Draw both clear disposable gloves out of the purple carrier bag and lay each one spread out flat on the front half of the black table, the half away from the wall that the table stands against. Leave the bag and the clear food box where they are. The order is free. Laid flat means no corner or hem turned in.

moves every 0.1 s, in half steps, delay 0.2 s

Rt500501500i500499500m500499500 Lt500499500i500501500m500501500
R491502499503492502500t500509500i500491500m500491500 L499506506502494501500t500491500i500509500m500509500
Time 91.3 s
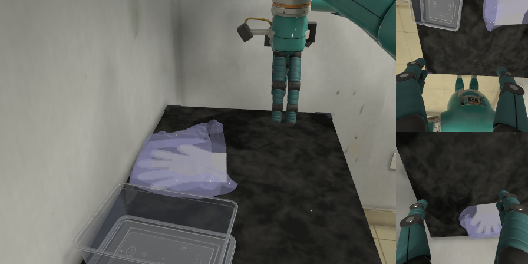C529 R556593495500600500483500401126t500425646i512574647m488574647e621550527 L536564398500600499516501599126t500575645i512426647m488426647e573531339

R479504497508478507500t500512500i500488500m500488500 L495514516506484506500t500488500i500512500m500512500
R465506496511468509500t500511500i500489500m500489500 L491524527508476507500t500489500i500511500m500511500
R453506498513466510500t500508499i500490499m500490499 L489532538508474507500t500494500i500502500m500502500
R441508498512468512500t500506500i500489500m500489500 L487540546508476507500t500495502i500505501m500505501
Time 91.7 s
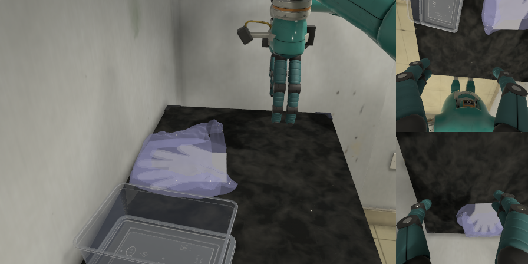C529 R552593494496600503494503400112t500435646i512563647m488563647e620550527 L535566401497600502508498600112t500565646i512436647m488436647e572531339

R432512497512468512500t500506500i500489500m500489500 L485548554509476508500t500502500i500503500m500503500
R426512496513466510500t500506500i500488500m500488500 L483550557509476508500t500500499e481524524
R426512496513466510500t500507500i500489500m500489500 L483550557509476508500t500499498i500502499m500502499e479526527
R426510496512468512500t500508500i500489500m500489500 L483550557509476508500t500495500i500503500m500503500
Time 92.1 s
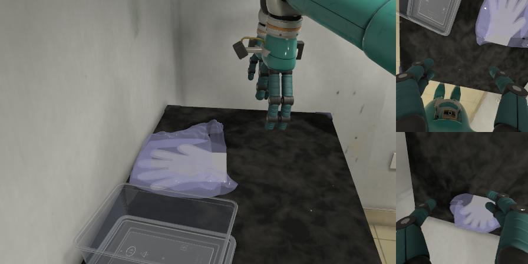C529 R538595494487599510519513403091t500443646i512551647m488551647e613550523 L532576412491599507489492599104t500562647i512441647m488441647e570533342

R428510497512468512500t500508500i500488500m500488500 L484548558509476508500t500484501i500512501m500512501
R428512497514468513500t500509500i500488500m500488500e465502473 L484550558509476508500t500497500i500503500m500503500
R426516496514468513500t500509500i500490500m500490500 L483550557509476508500t500503499i500497499m500497499
R428516497512466512500t500509500i500495500m500495500 L481550556509476508500i500493499m500493499
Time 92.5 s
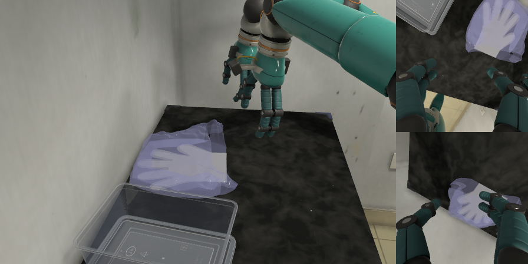C529 R522598493476596515541524412068t500452646i512537647m488537647e604551517 L528587425484598511472485595088t500553646i512448647m488448647e567538349

R428518500512466512500t500511500i500496500m500496500 L481552556508476507500
R428522500512468512500t500508500i500499500m500499500 L479552555508476507500
R429524498512468512500t500507498i500492498m500492498 L478552554509476508500
R431526499512468512500t500504500i500499500m500499500 L477554551509476508500
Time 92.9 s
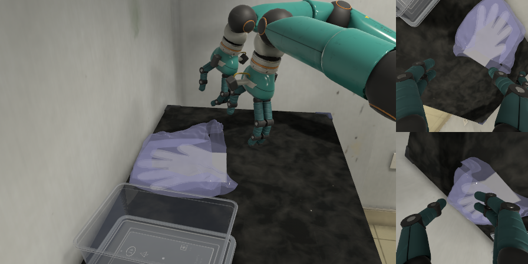C529 R505602492464592516560536428049t500464646i512530647m488530647e596554511 L523598437476596513456478587099t500559645i512442647m488442647e565542359

R432530502512468512500t500506499i500496499m500496499 L475554550509476508500
R433536503513466510500t500502501i500503501m500503501 L471554550509476508500
R435540504513466510500 L470554547509476508500
R440542504512468512500 L469554545509476508500
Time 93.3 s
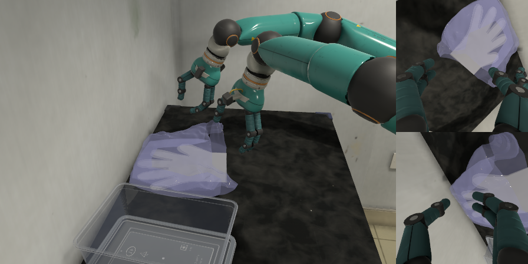C529 R489608492454588514572546448039t500470645i512526646m488526646e589560505 L518610449469594514442469575100t500559645i512442647m488442647e564549370

R446544505512468512500i500501500m500501500 L467552541508476510500
R455544506512466512500 L471548534509476508500
R465538505512466512500 L475538527509476508500
R476528505512468512500 L480528518506482506500
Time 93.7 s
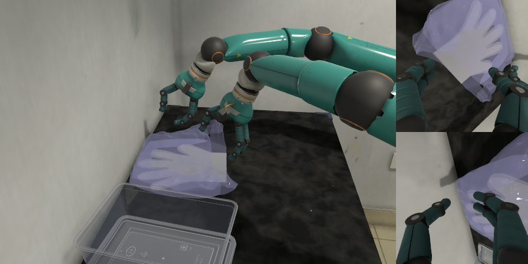C529 R476617493444583509578556472042t500470646i512529647m488529647e583569500 L510622458460591513431461561100t500559645i512442647m488442647e565558382

R485520503512468512500 L487520514
R492512502509476508500 L491512507
R497506501504490505500
R500500500
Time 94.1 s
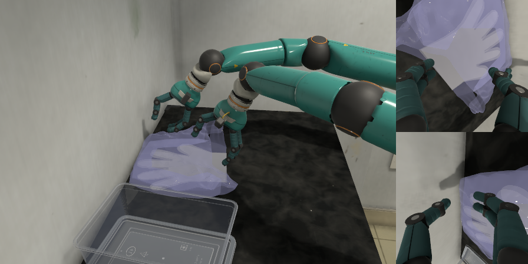C529 R471623494437577501577563497042t500470646i512529647m488529647e582576502 L506628462457589512426457552100t500559645i512442647m488442647e567565389

R502498501500500500500
hold
R498500499
R496508502 L498504499
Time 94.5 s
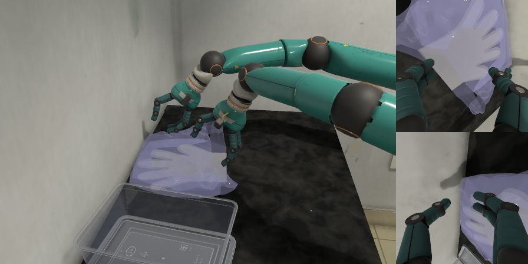C529 R471623494436577501577564500042t500470646i512529647m488529647e583576503 L506628462456589512427457552100t500559645i512442647m488442647e567566390

R493522505499500502500 L497512498
R489536507 L492522498
R485548510501502503500 L490528497
R488550509500502504500 L492526498
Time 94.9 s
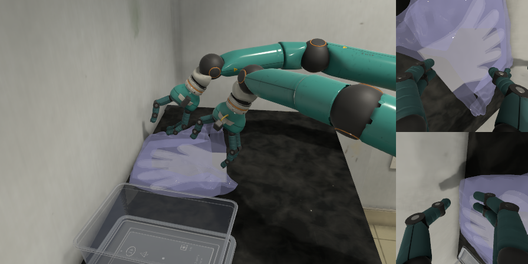C529 R470626494435576500576565499042t500470646i512529647m488529647e582578502 L506630462456589512427457552100t500559645i512442647m488442647e567567390

R495544504 L496522500
R499528502501500503500 L500516500501500503500
R500518500 L500510500
R500508500
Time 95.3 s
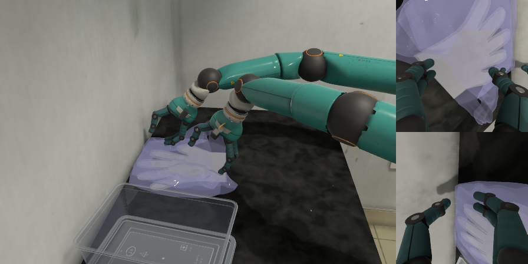C529 R468636496434575501575566499042t500470646i512529647m488529647e581584500 L504635461456589512427457552100t500559645i512442647m488442647e566570390

hold
R500504500i500501500m500501500
hold
Ri500502500m500502500
L500502500
hold
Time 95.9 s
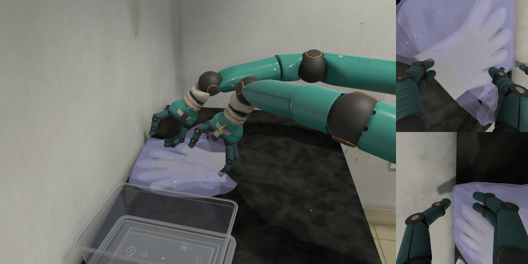C529 R468637496433574501574567499041t500470646i512528646m488528646e581585501 L504636461456589513427456552100t500559645i512442647m488442647e566571390

R500504500i500503501m500503501 L500504500
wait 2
Ri500503501m500503501
L500506500
R500506500i500504501m500504501 L503506499
L505504499m500498500
L510504499
Rm500504501 L514504499m500495500
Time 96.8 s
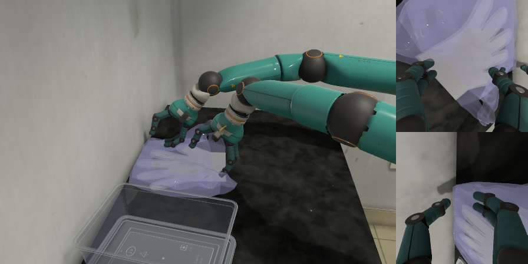C529 R468637496433574501574567499041t500470646i512528647m488528647e581585501 L505636461456589512427456552099t500559645i512442647m488445647e566570390

L517506498498498499500
Rm500505501 L521506496498498496500m500494500
Ri500504501 L525506496498500496500m500493499
R498506499 L525506496498500496500m500492499
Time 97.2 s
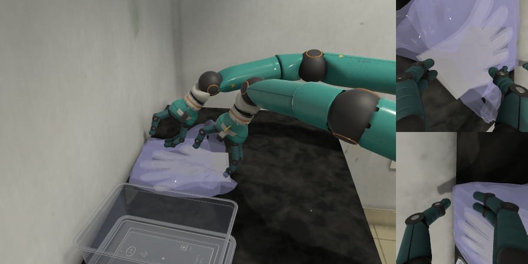C529 R468637496433574501574567499041t500470646i512528647m488528647e581585501 L508636461456589512426457552098t500559645i512442647m488446647e566568388

Ri500505501 L523506497498500496500m500492499
R500506500 L518506497m500491499
Ri500505500 L511506497
Lm500491498
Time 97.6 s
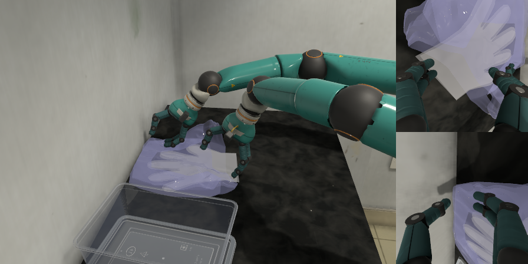C529 R468637496433574501574567499042t500470646i512529647m488529647e581585501 L513637460459590510425460553099t500559645i512442647m488444647e566566387

L501506498498500499500
Rm500505500 Lm500491498
hold
L500500500
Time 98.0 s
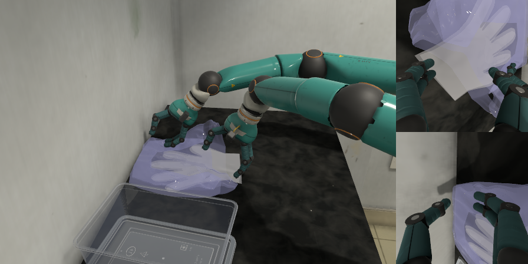C529 R468637496433574501574567499042t500470646i512529646m488529647e581585501 L514637460459591510425460553100t500559645i512442647m488442647e565565387

L500498500
Ri500504501m500505501 L500496500
L501496487m500499500
L499498469m500504501
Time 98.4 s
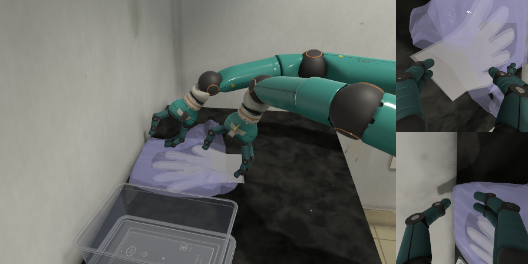C529 R468637496433574501574567499042t500470646i512529646m488529646e581585501 L514636459459591510425461553103t500559645i512442647m488436645e566565387

L500504472m500506501
L500512488
Rm500504501
Ri500503501 L499508502m500503501
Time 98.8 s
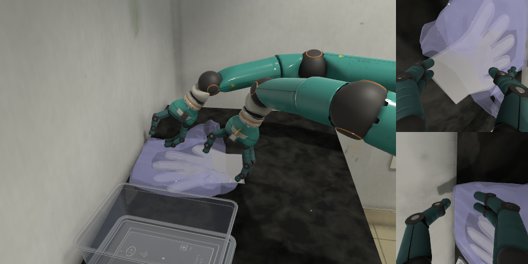C529 R468637496433574501574567499042t500470646i512529646m488529646e581585501 L515636455459591510425460553101t500559645i512442647m488439646e564562382

hold
L499508502
hold
L502506501504500505500m500503501
L505504499506500510500
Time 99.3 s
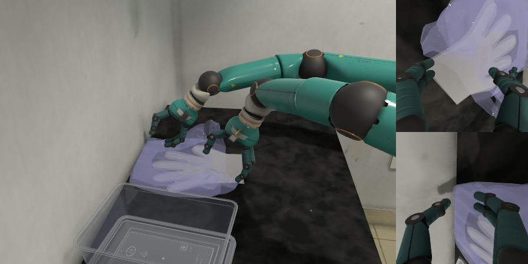C529 R468637496433574501574567499042t500470646i512529647m488529647e581585501 L515637455460591510425461553101t500559645i512442647m488441646e564563382

L510502499508502514500
R499508502 L510502499510502518500
L513502498512502519500m500500501
L516504496512502519500
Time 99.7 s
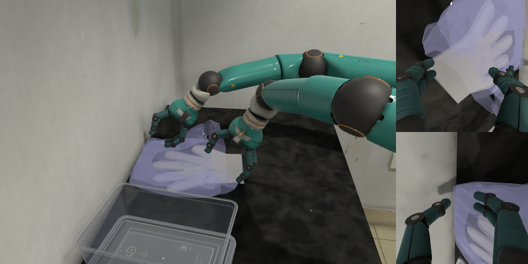C529 R468637496433574501574567499042t500470646i512529647m488529647e581585501 L516636454455588513428455552099t500559645i512442647m488443647e564559380

R500510500i500503501m500503502 L518504497512502519500m500497500
L519504495511502516500m500494500
Rm500504501 L522506494509502512500m500492499
R497508501 L524506495505502507500m500490499
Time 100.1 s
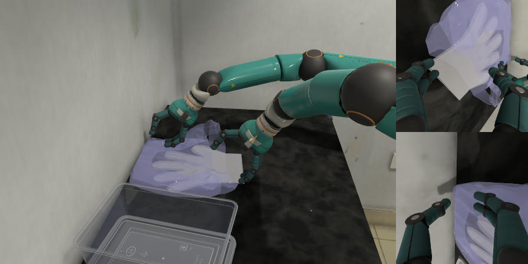C529 R468637496433574501574567499042t500470646i512529647m488529647e581585501 L519635453443579521436441549097t500559645i512442647m488449648e565553377

L525508494m500489499
Ri500503500 L527508493i500498500m500487498
L529508494500500500500i500497500m500486498
L526508495m500484497
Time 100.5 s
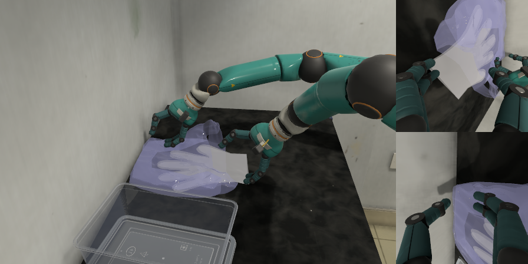C529 R468637496433574501574567499042t500470646i512529647m488529647e581585500 L524634452438575525441435547096t500559645i512444647m488449648e566549375

L522508494m500483497
L516510496i500497500m500483497
L511510497i500497499m500482496
Rm500505500
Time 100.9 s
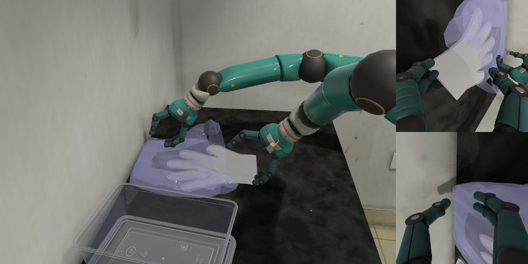C529 R468637496433574501574567499042t500470646i512529647m488529647e581585500 L529634451438574525441435547097t500559645i512443647m488447647e567548375

Lm500481496
Lm500481496
Lm500480496
L503510499m500479496
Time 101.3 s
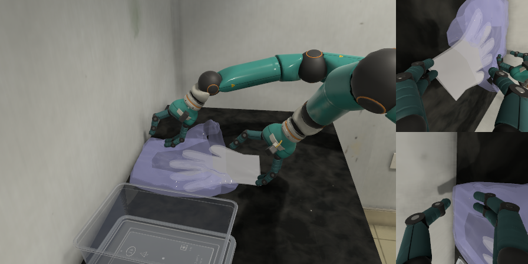C529 R468637496433574501574567499042t500470646i512529646m488529646e581585500 L531634450438574526441435547098t500559645i512441646m488446647e567547375

L503508499i500499500
Li500501500m500478495
hold
R499502502t500499500i500504501m500505501 L501510498m500479495
R500496500499500497500t500492499i500512500m500513500
R503486499501500491500t500492500i500514500m500515501 L501508498
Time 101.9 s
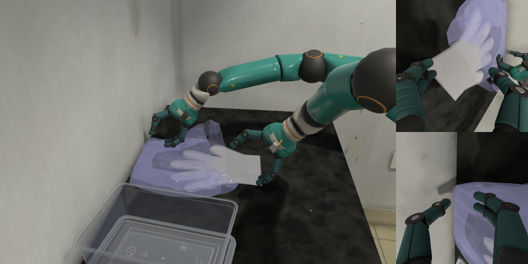C529 R468637496433574501574567499042t500470646i512529646m488529646e581585500 L531633451438574526441435547100t500559645i512441646m488444647e567547374

R506470497500500488500i500513500m500513500 Lm500479494
R511454497500500488500i500505500m500509500
R523446493500500488500t500499500i500497500m500497500 L503508499
R539444486498500487500i500495500m500494500
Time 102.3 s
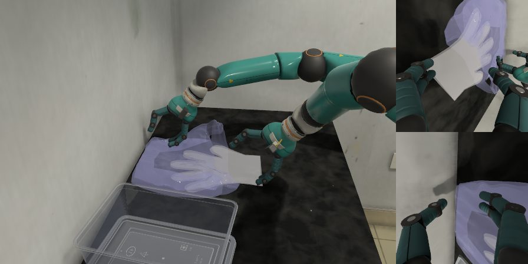C529 R469634495437578501578563499062t500463646i512541647m488542647e580583499 L530633451439575526440435547101t500559645i512441646m488442647e567547374

R552468479499500486500i500495500m500493500 L503508499m500483495
R557506473501500487500 Lm500484496
R545538478501500487500 Lm500485496
R522552490499500486500 L501508498m500486497
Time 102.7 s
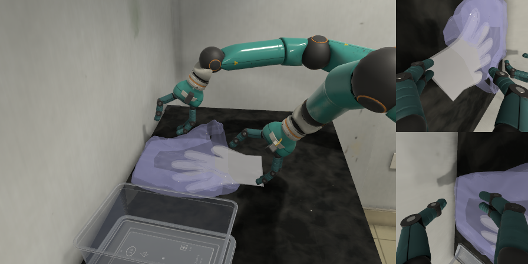C529 R477624492445584500584555499060t500462646i512538647m488539647e583575503 L531633451438575526441435547102t500559645i512441646m488438646e567547374

R506552497499500490500 Lm500487497
R501544498 Lm500488497
R500530500 Lm500489498
R500520500 L501506498m500490498
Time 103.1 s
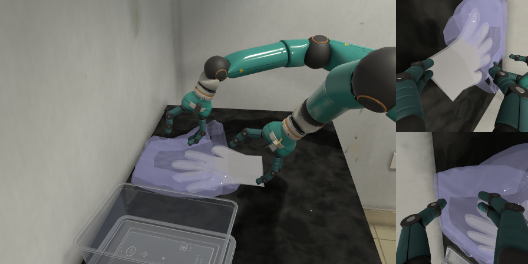C529 R484633489453588501588547499058t500462646i512537647m488538647e584577505 L531633451439575526440435547103t500559645i512441646m488437646e567546374

R498510499 Lm500491498
L501508498m500492498
hold
Ri500502500 Lm500494499
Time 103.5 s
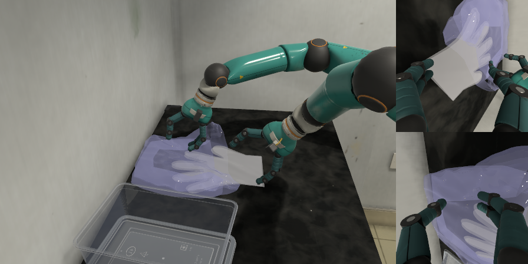C529 R484637489453588501588547499057t500462646i512536647m488536646e584579505 L531633450439575526440435547103t500559645i512441646m488437646e567546374

Rm500502500 Lm500494499
Lm500495499
Ri500503500m500503500 L504506500498500499500m500495499
L507506500498498496500m500496499
R499504502m500503501 L509506501497498494500
R499504502500500500500i500503501 L510508499493500491500m500496499
Rm500503501 L512508500492500490500m500497500
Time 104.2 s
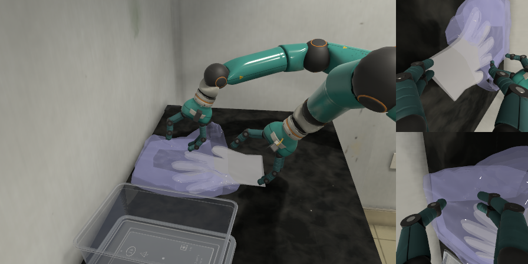C529 R484638489453588501588547499057t500462646i512536646m488536646e584579505 L532633450440576524439436547102t500559645i512441646m488439646e567546374

Ri500503501 L514506499493498489500
R499506502m500503501 L519506499493498489500m500497500
L519508499493498489500
Rm500503501 L522508499493498489500
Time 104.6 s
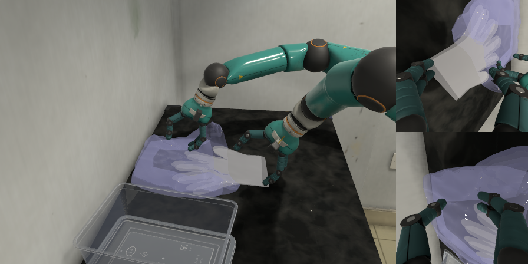C529 R484637489453588500588547499057t500462646i512536646m488536646e584579505 L534634450445581520434443550102t500559645i512441646m488440647e567547375

Ri500503501 L523506497493498489500m500498499
L520504498494498490500
R499506502m500504501 L514504499497498494500
Ri500504500m500504500 Lm500502500
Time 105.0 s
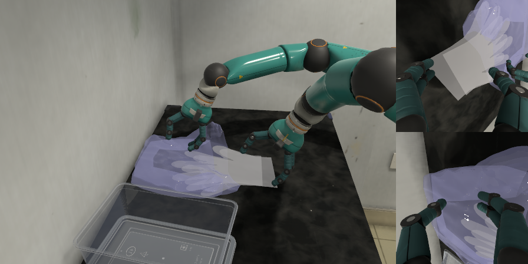C529 R484637489453588500588547499057t500462646i512536647m488536647e584579505 L539635449452587515429452552102t500559645i512441646m488440647e567547376

hold
Lm500503501
hold
L499494502501500498500
L497484505502500497500
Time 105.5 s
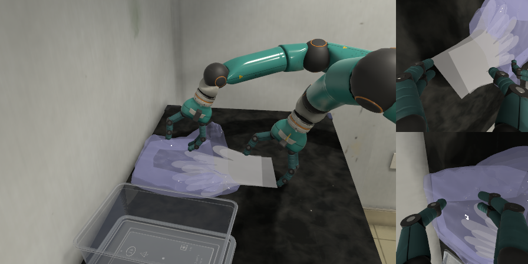C529 R484637489453588500588547499058t500462646i512537647m488537647e584579505 L541636449455588513427455552101t500559645i512441646m488441646e567547376

L490482517506498494500
L479488536508496491500
L472500548510496487500
L469508556510496487500
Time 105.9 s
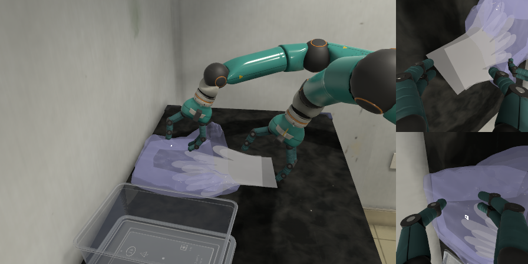C529 R484637489453588501588547499058t500462646i512537647m488537647e584579505 L540633452458589515425456550100t500559645i512441646m488442647e567547375

L475514546508498491500
L490518522
R500504500 L497518505503500499500
L500514500
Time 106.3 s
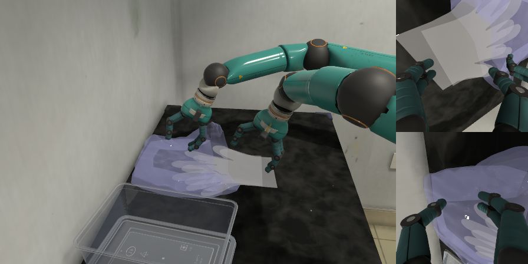C529 R484637489453588500588547499058t500462646i512537647m488537646e584579505 L535635462465591519421460545100t500559645i512441646m488442647e565556380

L500508500
hold
hold
R499506502
Lm500499499
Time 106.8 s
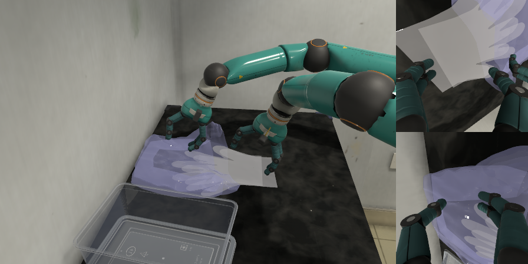C529 R483637489453588501588547499058t500462646i512537646m488537646e584579505 L535637462465591520421459545100t500559645i512441646m488443647e565558381

L500504500
L500506500
R502508501 L504506500500502500500i500500501
L511506502500504500500
Rm500503501 L523506504500506500500m500498500
R499508502 L534506506500510500500
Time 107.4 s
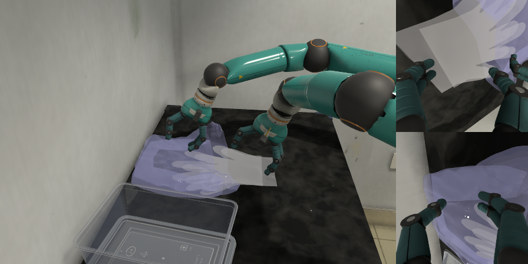C529 R484637489453588501588547499058t500462646i512537646m488537646e584579505 L535637462465591520421460546099t500559645i512443646m488443646e565558381

L547506507500514500500i500496500
L559508507498518499500i500495499
L572508508498522496500i500494499m500497500
L583508509498522496500i500494499
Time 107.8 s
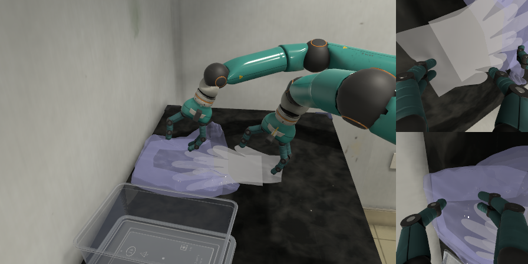C529 R484637489453588500588547499058t500462646i512537646m488537647e584579505 L542637463467592522424460551098t500559645i512445647m488443646e565556381

L587508507498514496500i500494499
L587508502498506496500
Ri500503501m500504501 L584508491496498495500i500494500m500497501
L579508479496492495500
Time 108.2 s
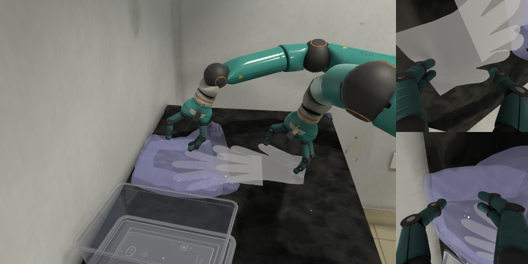C529 R484637489453588500588547499058t500462646i512537646m488537647e584579505 L559638465473593525431463562099t500559645i512443647m488443646e567554382

L564506459498490496500
Ri500504501 L546508437498490496500m500497500
L523508421498488496500
L503506411496488495500i500498499
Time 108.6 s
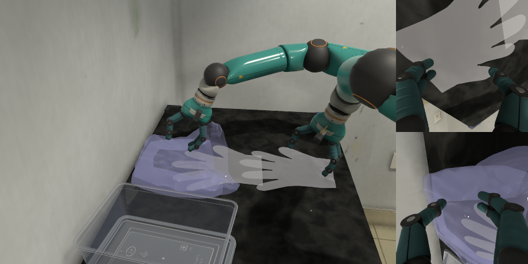C529 R484637489453588500588547499058t500462646i512537647m488537647e584579505 L576638460475595521427468561101t500559645i512441647m488442647e570549384

Rm500505500 L488506410495490497500m500498499
L480506412497492498500
R499508502 L479506413498494496500i500502500m500499499
Ri500504500 L481506414498496496500
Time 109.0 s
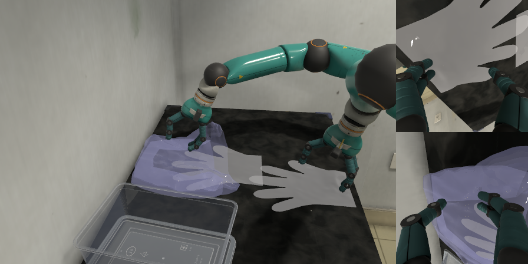C529 R484637489453588500588547499058t500462646i512537647m488537647e584579505 L579638442477596517422471555102t500559645i512439646m488441647e567545372

L480506412495498497500i500503500
Rm500504500 L481506414495498497500i500502501m500500499
L481504422497496498500m500501500
L485504431497496498500
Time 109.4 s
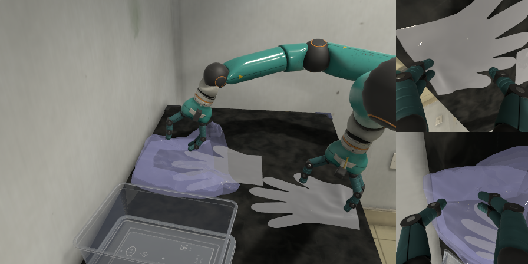C529 R484637489453588500588547499058t500462646i512537647m488537647e584579505 L575639423479597514419475553101t500559645i512441646m488440646e563544355

L487506444
L488506453498498499500i500499500
L491506464i500498500
L494504475498500499500
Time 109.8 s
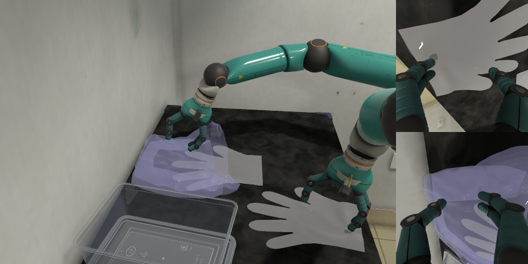C529 R484637489453588500588547499058t500462646i512537647m488537646e584579505 L572639408481597512417478552100t500559645i512444647m488441646e563545339

Rm500503501 L496504486i500497500m500501501
hold
hold
Li500497499
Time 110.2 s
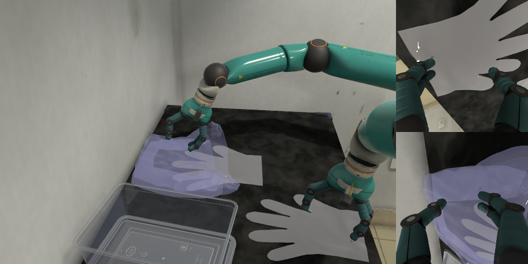C529 R484637489453588500588547499058t500462646i512537646m488537646e584579505 L571640402483598511417480551100t500559645i512443647m488441646e563546333

hold
hold
L497504501i500499500
Li500501500
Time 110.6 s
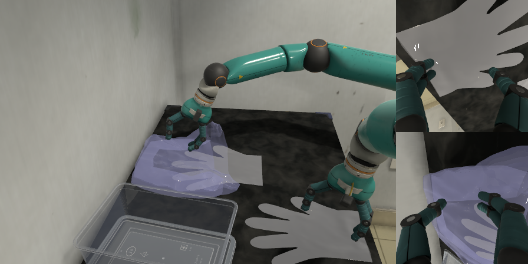C529 R484637489453588500588547499058t500462646i512537646m488537647e584579505 L571640402483598510417480552100t500559645i512441646m488442647e563546333

Lm500500499
R500504500m500504501 L498500499
R500498500 L498488499502500504500
R499490502 L496468502504500505500
R499484502 L493452508504500505500
R499478502i500499500m500499500 L485448521501500505500m500500501
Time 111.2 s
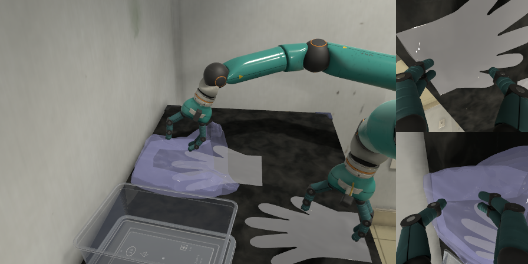C529 R484637489453588501588547499059t500462646i512538647m488538647e584578505 L571639402482598511417479551100t500559645i512441646m488442646e564545332

R499480502i500497500m500497499 L470452543501498505500e498496515
R496482502 L459464562502500504500
R494484503 L450482573502500504500
R490484506 L446492580504500505500
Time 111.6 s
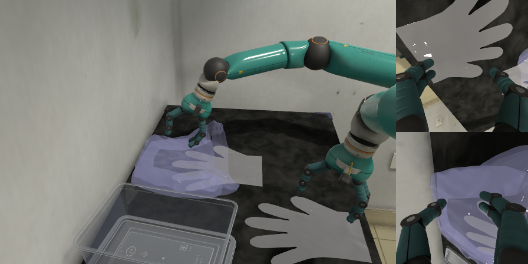C529 R484633490453588501588547499060t500462646i512539647m488539647e584577505 L567628407478597513417475550100t500559645i512441646m488442647e565542332

R486488508 L445496581504500505500
R483494509 L444498580502500504500
R483500509 L444498580504500505500e496514567
R484502511 L446496580504500505500
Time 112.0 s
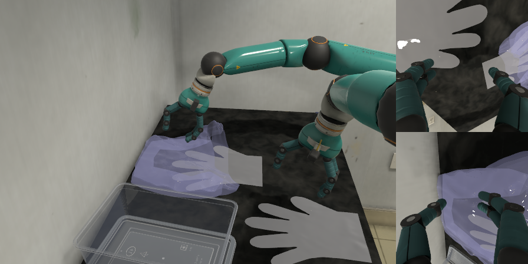C529 R481630491453588500588547499059t500462646i512538647m488537647e583576502 L555625424476596515418472550100t500559645i512441646m488442647e562545345

R485504510 L446494580504500505500
R486510508 L445496579504500505500
R489516507 L445498579503500506500
R493518505 L445500579503500506500
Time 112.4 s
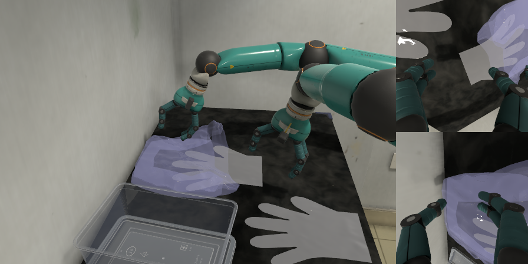C529 R478630493453588500588547499058t500462646i512538647m488537647e580578498 L543624442473595517419469549100t500559645i512441646m488442647e561550360

R495518504 L446508580504500505500
R499518502 L453524568504500505500
R500518500 L466544545503500506500
R500516500 L480554526503500506500
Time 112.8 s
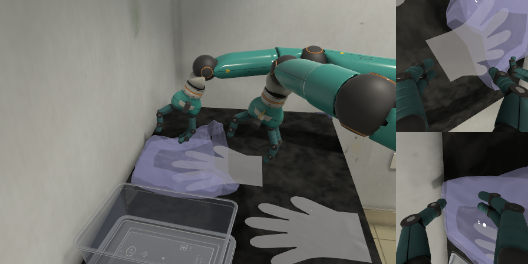C529 R476633494453588500588547499058t500462646i512538647m488537647e578581495 L530625459471594518420465549100t500559645i512441646m488442647e563558377

R498514499 L492550509
R500510500 L496536502
R500508500 L500524500
L500512500
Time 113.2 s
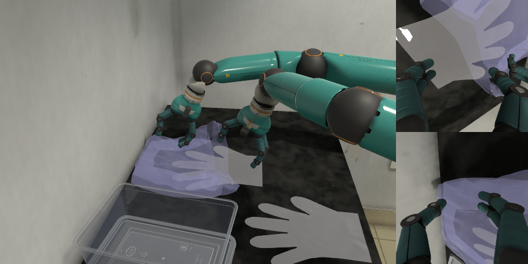C529 R476637494453588501588547499058t500462646i512537647m488537647e578583495 L525635466468593520421462548100t500559645i512441646m488442647e564566384

R500506500i500501500
Li500500501m500499500
hold
Ri500502500
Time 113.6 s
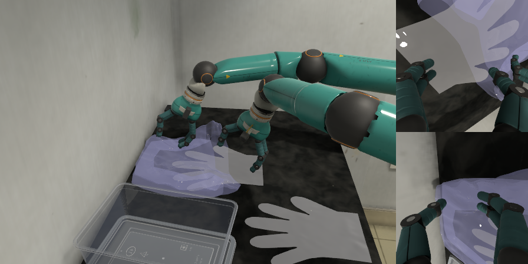C529 R476637494453588501588547499057t500462646i512536646m488536646e578583495 L526637466468593520421462548100t500559645i512442646m488443647e563568384

Rm500502501
Ri500503500
Lm500498499
Rm500503501
Ri500503501
Lm500499500
Rm500504501 L503506502m500501500
L510506503502502501500
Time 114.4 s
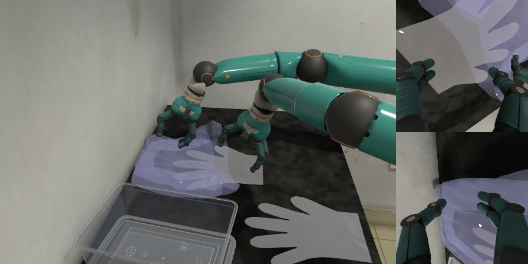C529 R476637494453588501588547499057t500462646i512536646m488536647e578583495 L526637466468593520421462548100t500559645i512442647m488441646e563568384

R498508499 L522508506502504501500m500501501
Ri500503500m500504500 L535506507500506500500
L548508509499508497500i500496499
L558508511499510497500i500495499m500498500
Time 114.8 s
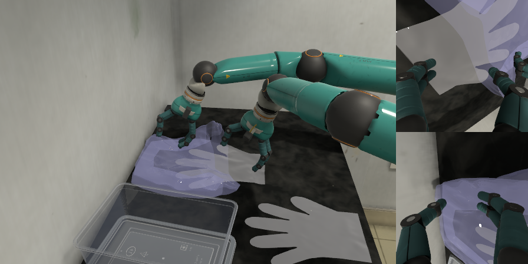C529 R476637494453588501588547499057t500462646i512536647m488536647e578583495 L529637467468593520422462550098t500559645i512445647m488443647e563567384

L571508514499512497500
Ri500504501 L581508515498512496500i500495499m500496499
L585508513498508496500m500496499
Rm500505501 L585508508498504496500i500495499m500496499
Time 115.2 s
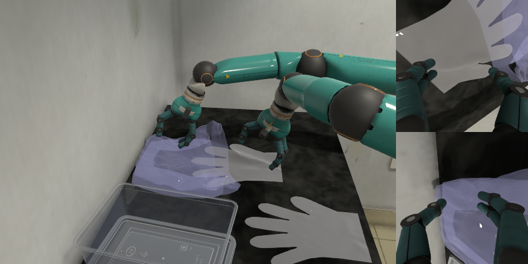C529 R476637494453588501588547499057t500462646i512536646m488536646e578583495 L542638469472593522426464556098t500559645i512444647m488444647e564565384

L585508506498500496500m500496500
L586508504498496496500i500496500
L581506501498494496500
L572506500498494496500
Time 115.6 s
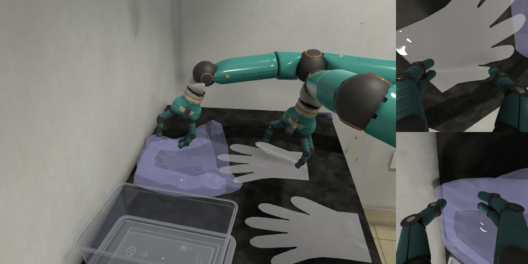C529 R476637494453588501588547499058t500462646i512537647m488537647e578583495 L561638471475595520426468559100t500559645i512441646m488442646e568561388

L561508499498494496500
L552506498498494496500i500499500
L540506498
L528506500500498500500
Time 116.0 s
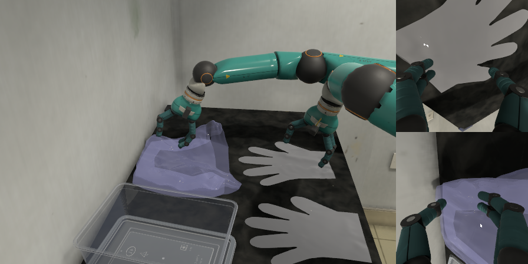C529 R476637494453588501588547499058t500462646i512537647m488537647e578583495 L576638471477596517422471556101t500559645i512440646m488441647e571559392

R500508500 L517506498i500500501m500499499
hold
hold
Li500499500m500501500
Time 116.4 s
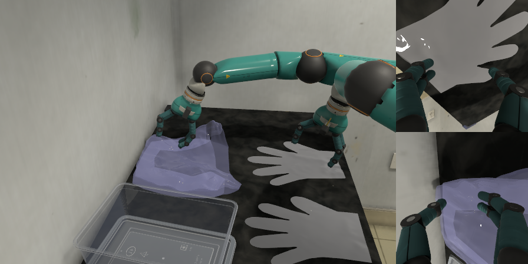C529 R476637494453588501588547499058t500462646i512537647m488537647e578583495 L581638471477596516421472555101t500559645i512441647m488441646e573558394

Ri500504500
hold
R500502500 L500500500
R500490500 L500488500
R500470500t500493500i500511500m500512500 L498472499t500507500i500491499m500494500
R502448501t500485500i500515500m500517499 L496456495t500515500i500485499m500486500
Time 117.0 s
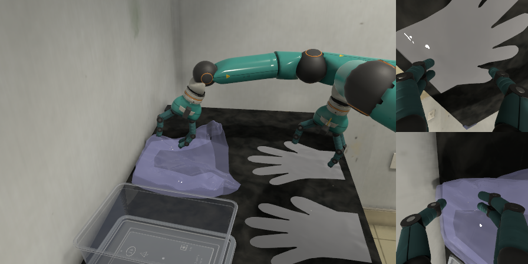C529 R476637494453588501588547499058t500462646i512538647m488537647e578583495 L581638471477596516421472555101t500559645i512442647m488441646e573558394

R504432500t500478500i500519500m500520499 L495442488t500513501i500486500m500487501
R512416500t500474500i500520500m500522500 L492430479i500492500m500491500
R521408503t500478500i500521499m500517500 L484426468t500503500
R538412506t500487500m500511500 L479428460
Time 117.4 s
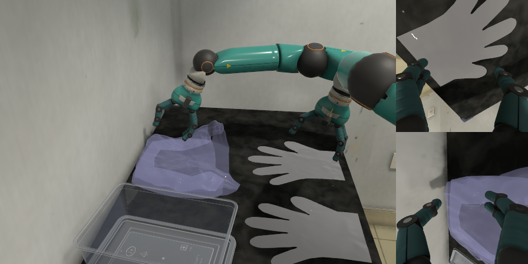C529 R476627494453588501588547499088t500449646i512553647m488554647e579578495 L580629470477596517421471555126t500572646i512428646m488429646e573553391

R555422509t500494500m500506500 L476434454
R571436514t500496499 L473438447
R577448515m500502500 L473442447
R573458515 L477450452
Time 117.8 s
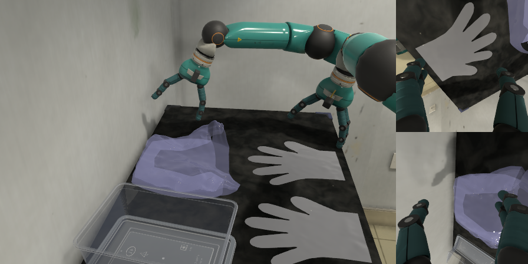C529 R485608495453588501588547499126t500427646i512573646m488572647e586567504 L576614461477596517421471555126t500575646i512426646m488426646e571545380

R560466512i500500501 L480458458e499476458
R548476509 L483466469
R532484505 L489478480
R514494504t500501500 L494490490
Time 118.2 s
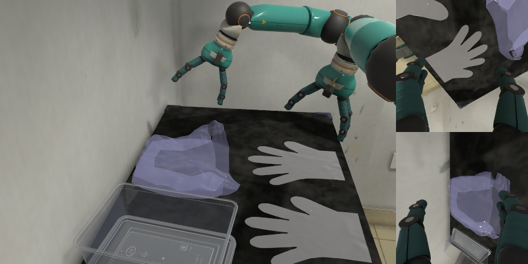C529 R500598499452588501588548499126t500424645i512574646m488574647e599561517 L571602451477596517421471555126t500575645i512426646m488426646e569539368

R503498502
hold
hold
hold
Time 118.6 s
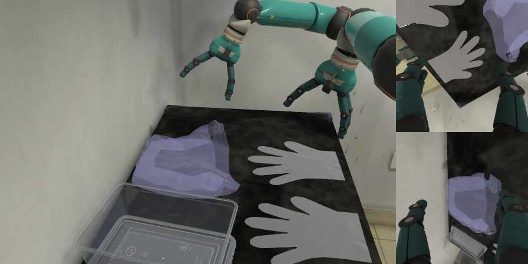C529 R505596500453588501588547499126t500425645i512574647m488574647e603559520 L569599448477596517421471555126t500575645i512426646m488426646e569538365

hold
hold
hold
hold
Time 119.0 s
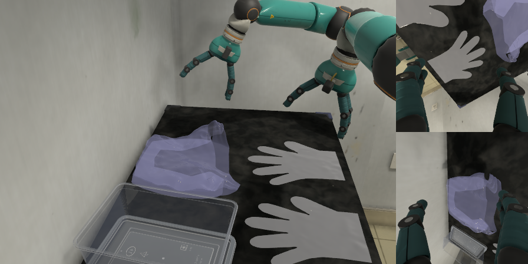C529 R505596500453588501588547499126t500425645i512574647m488574647e602559520 L569599448477596517421472555126t500575645i512426646m488426646e569538365

hold
hold
hold
hold
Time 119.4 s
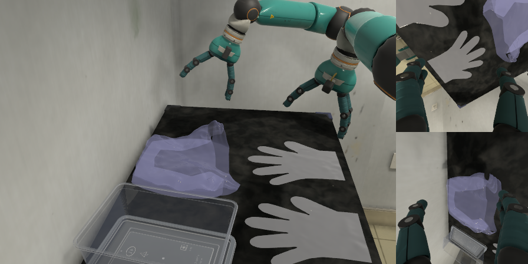C529 R505596500453588501588547499126t500425645i512574647m488574647e602559520 L569599448477596517421471555126t500575645i512426646m488426646e569538365

done
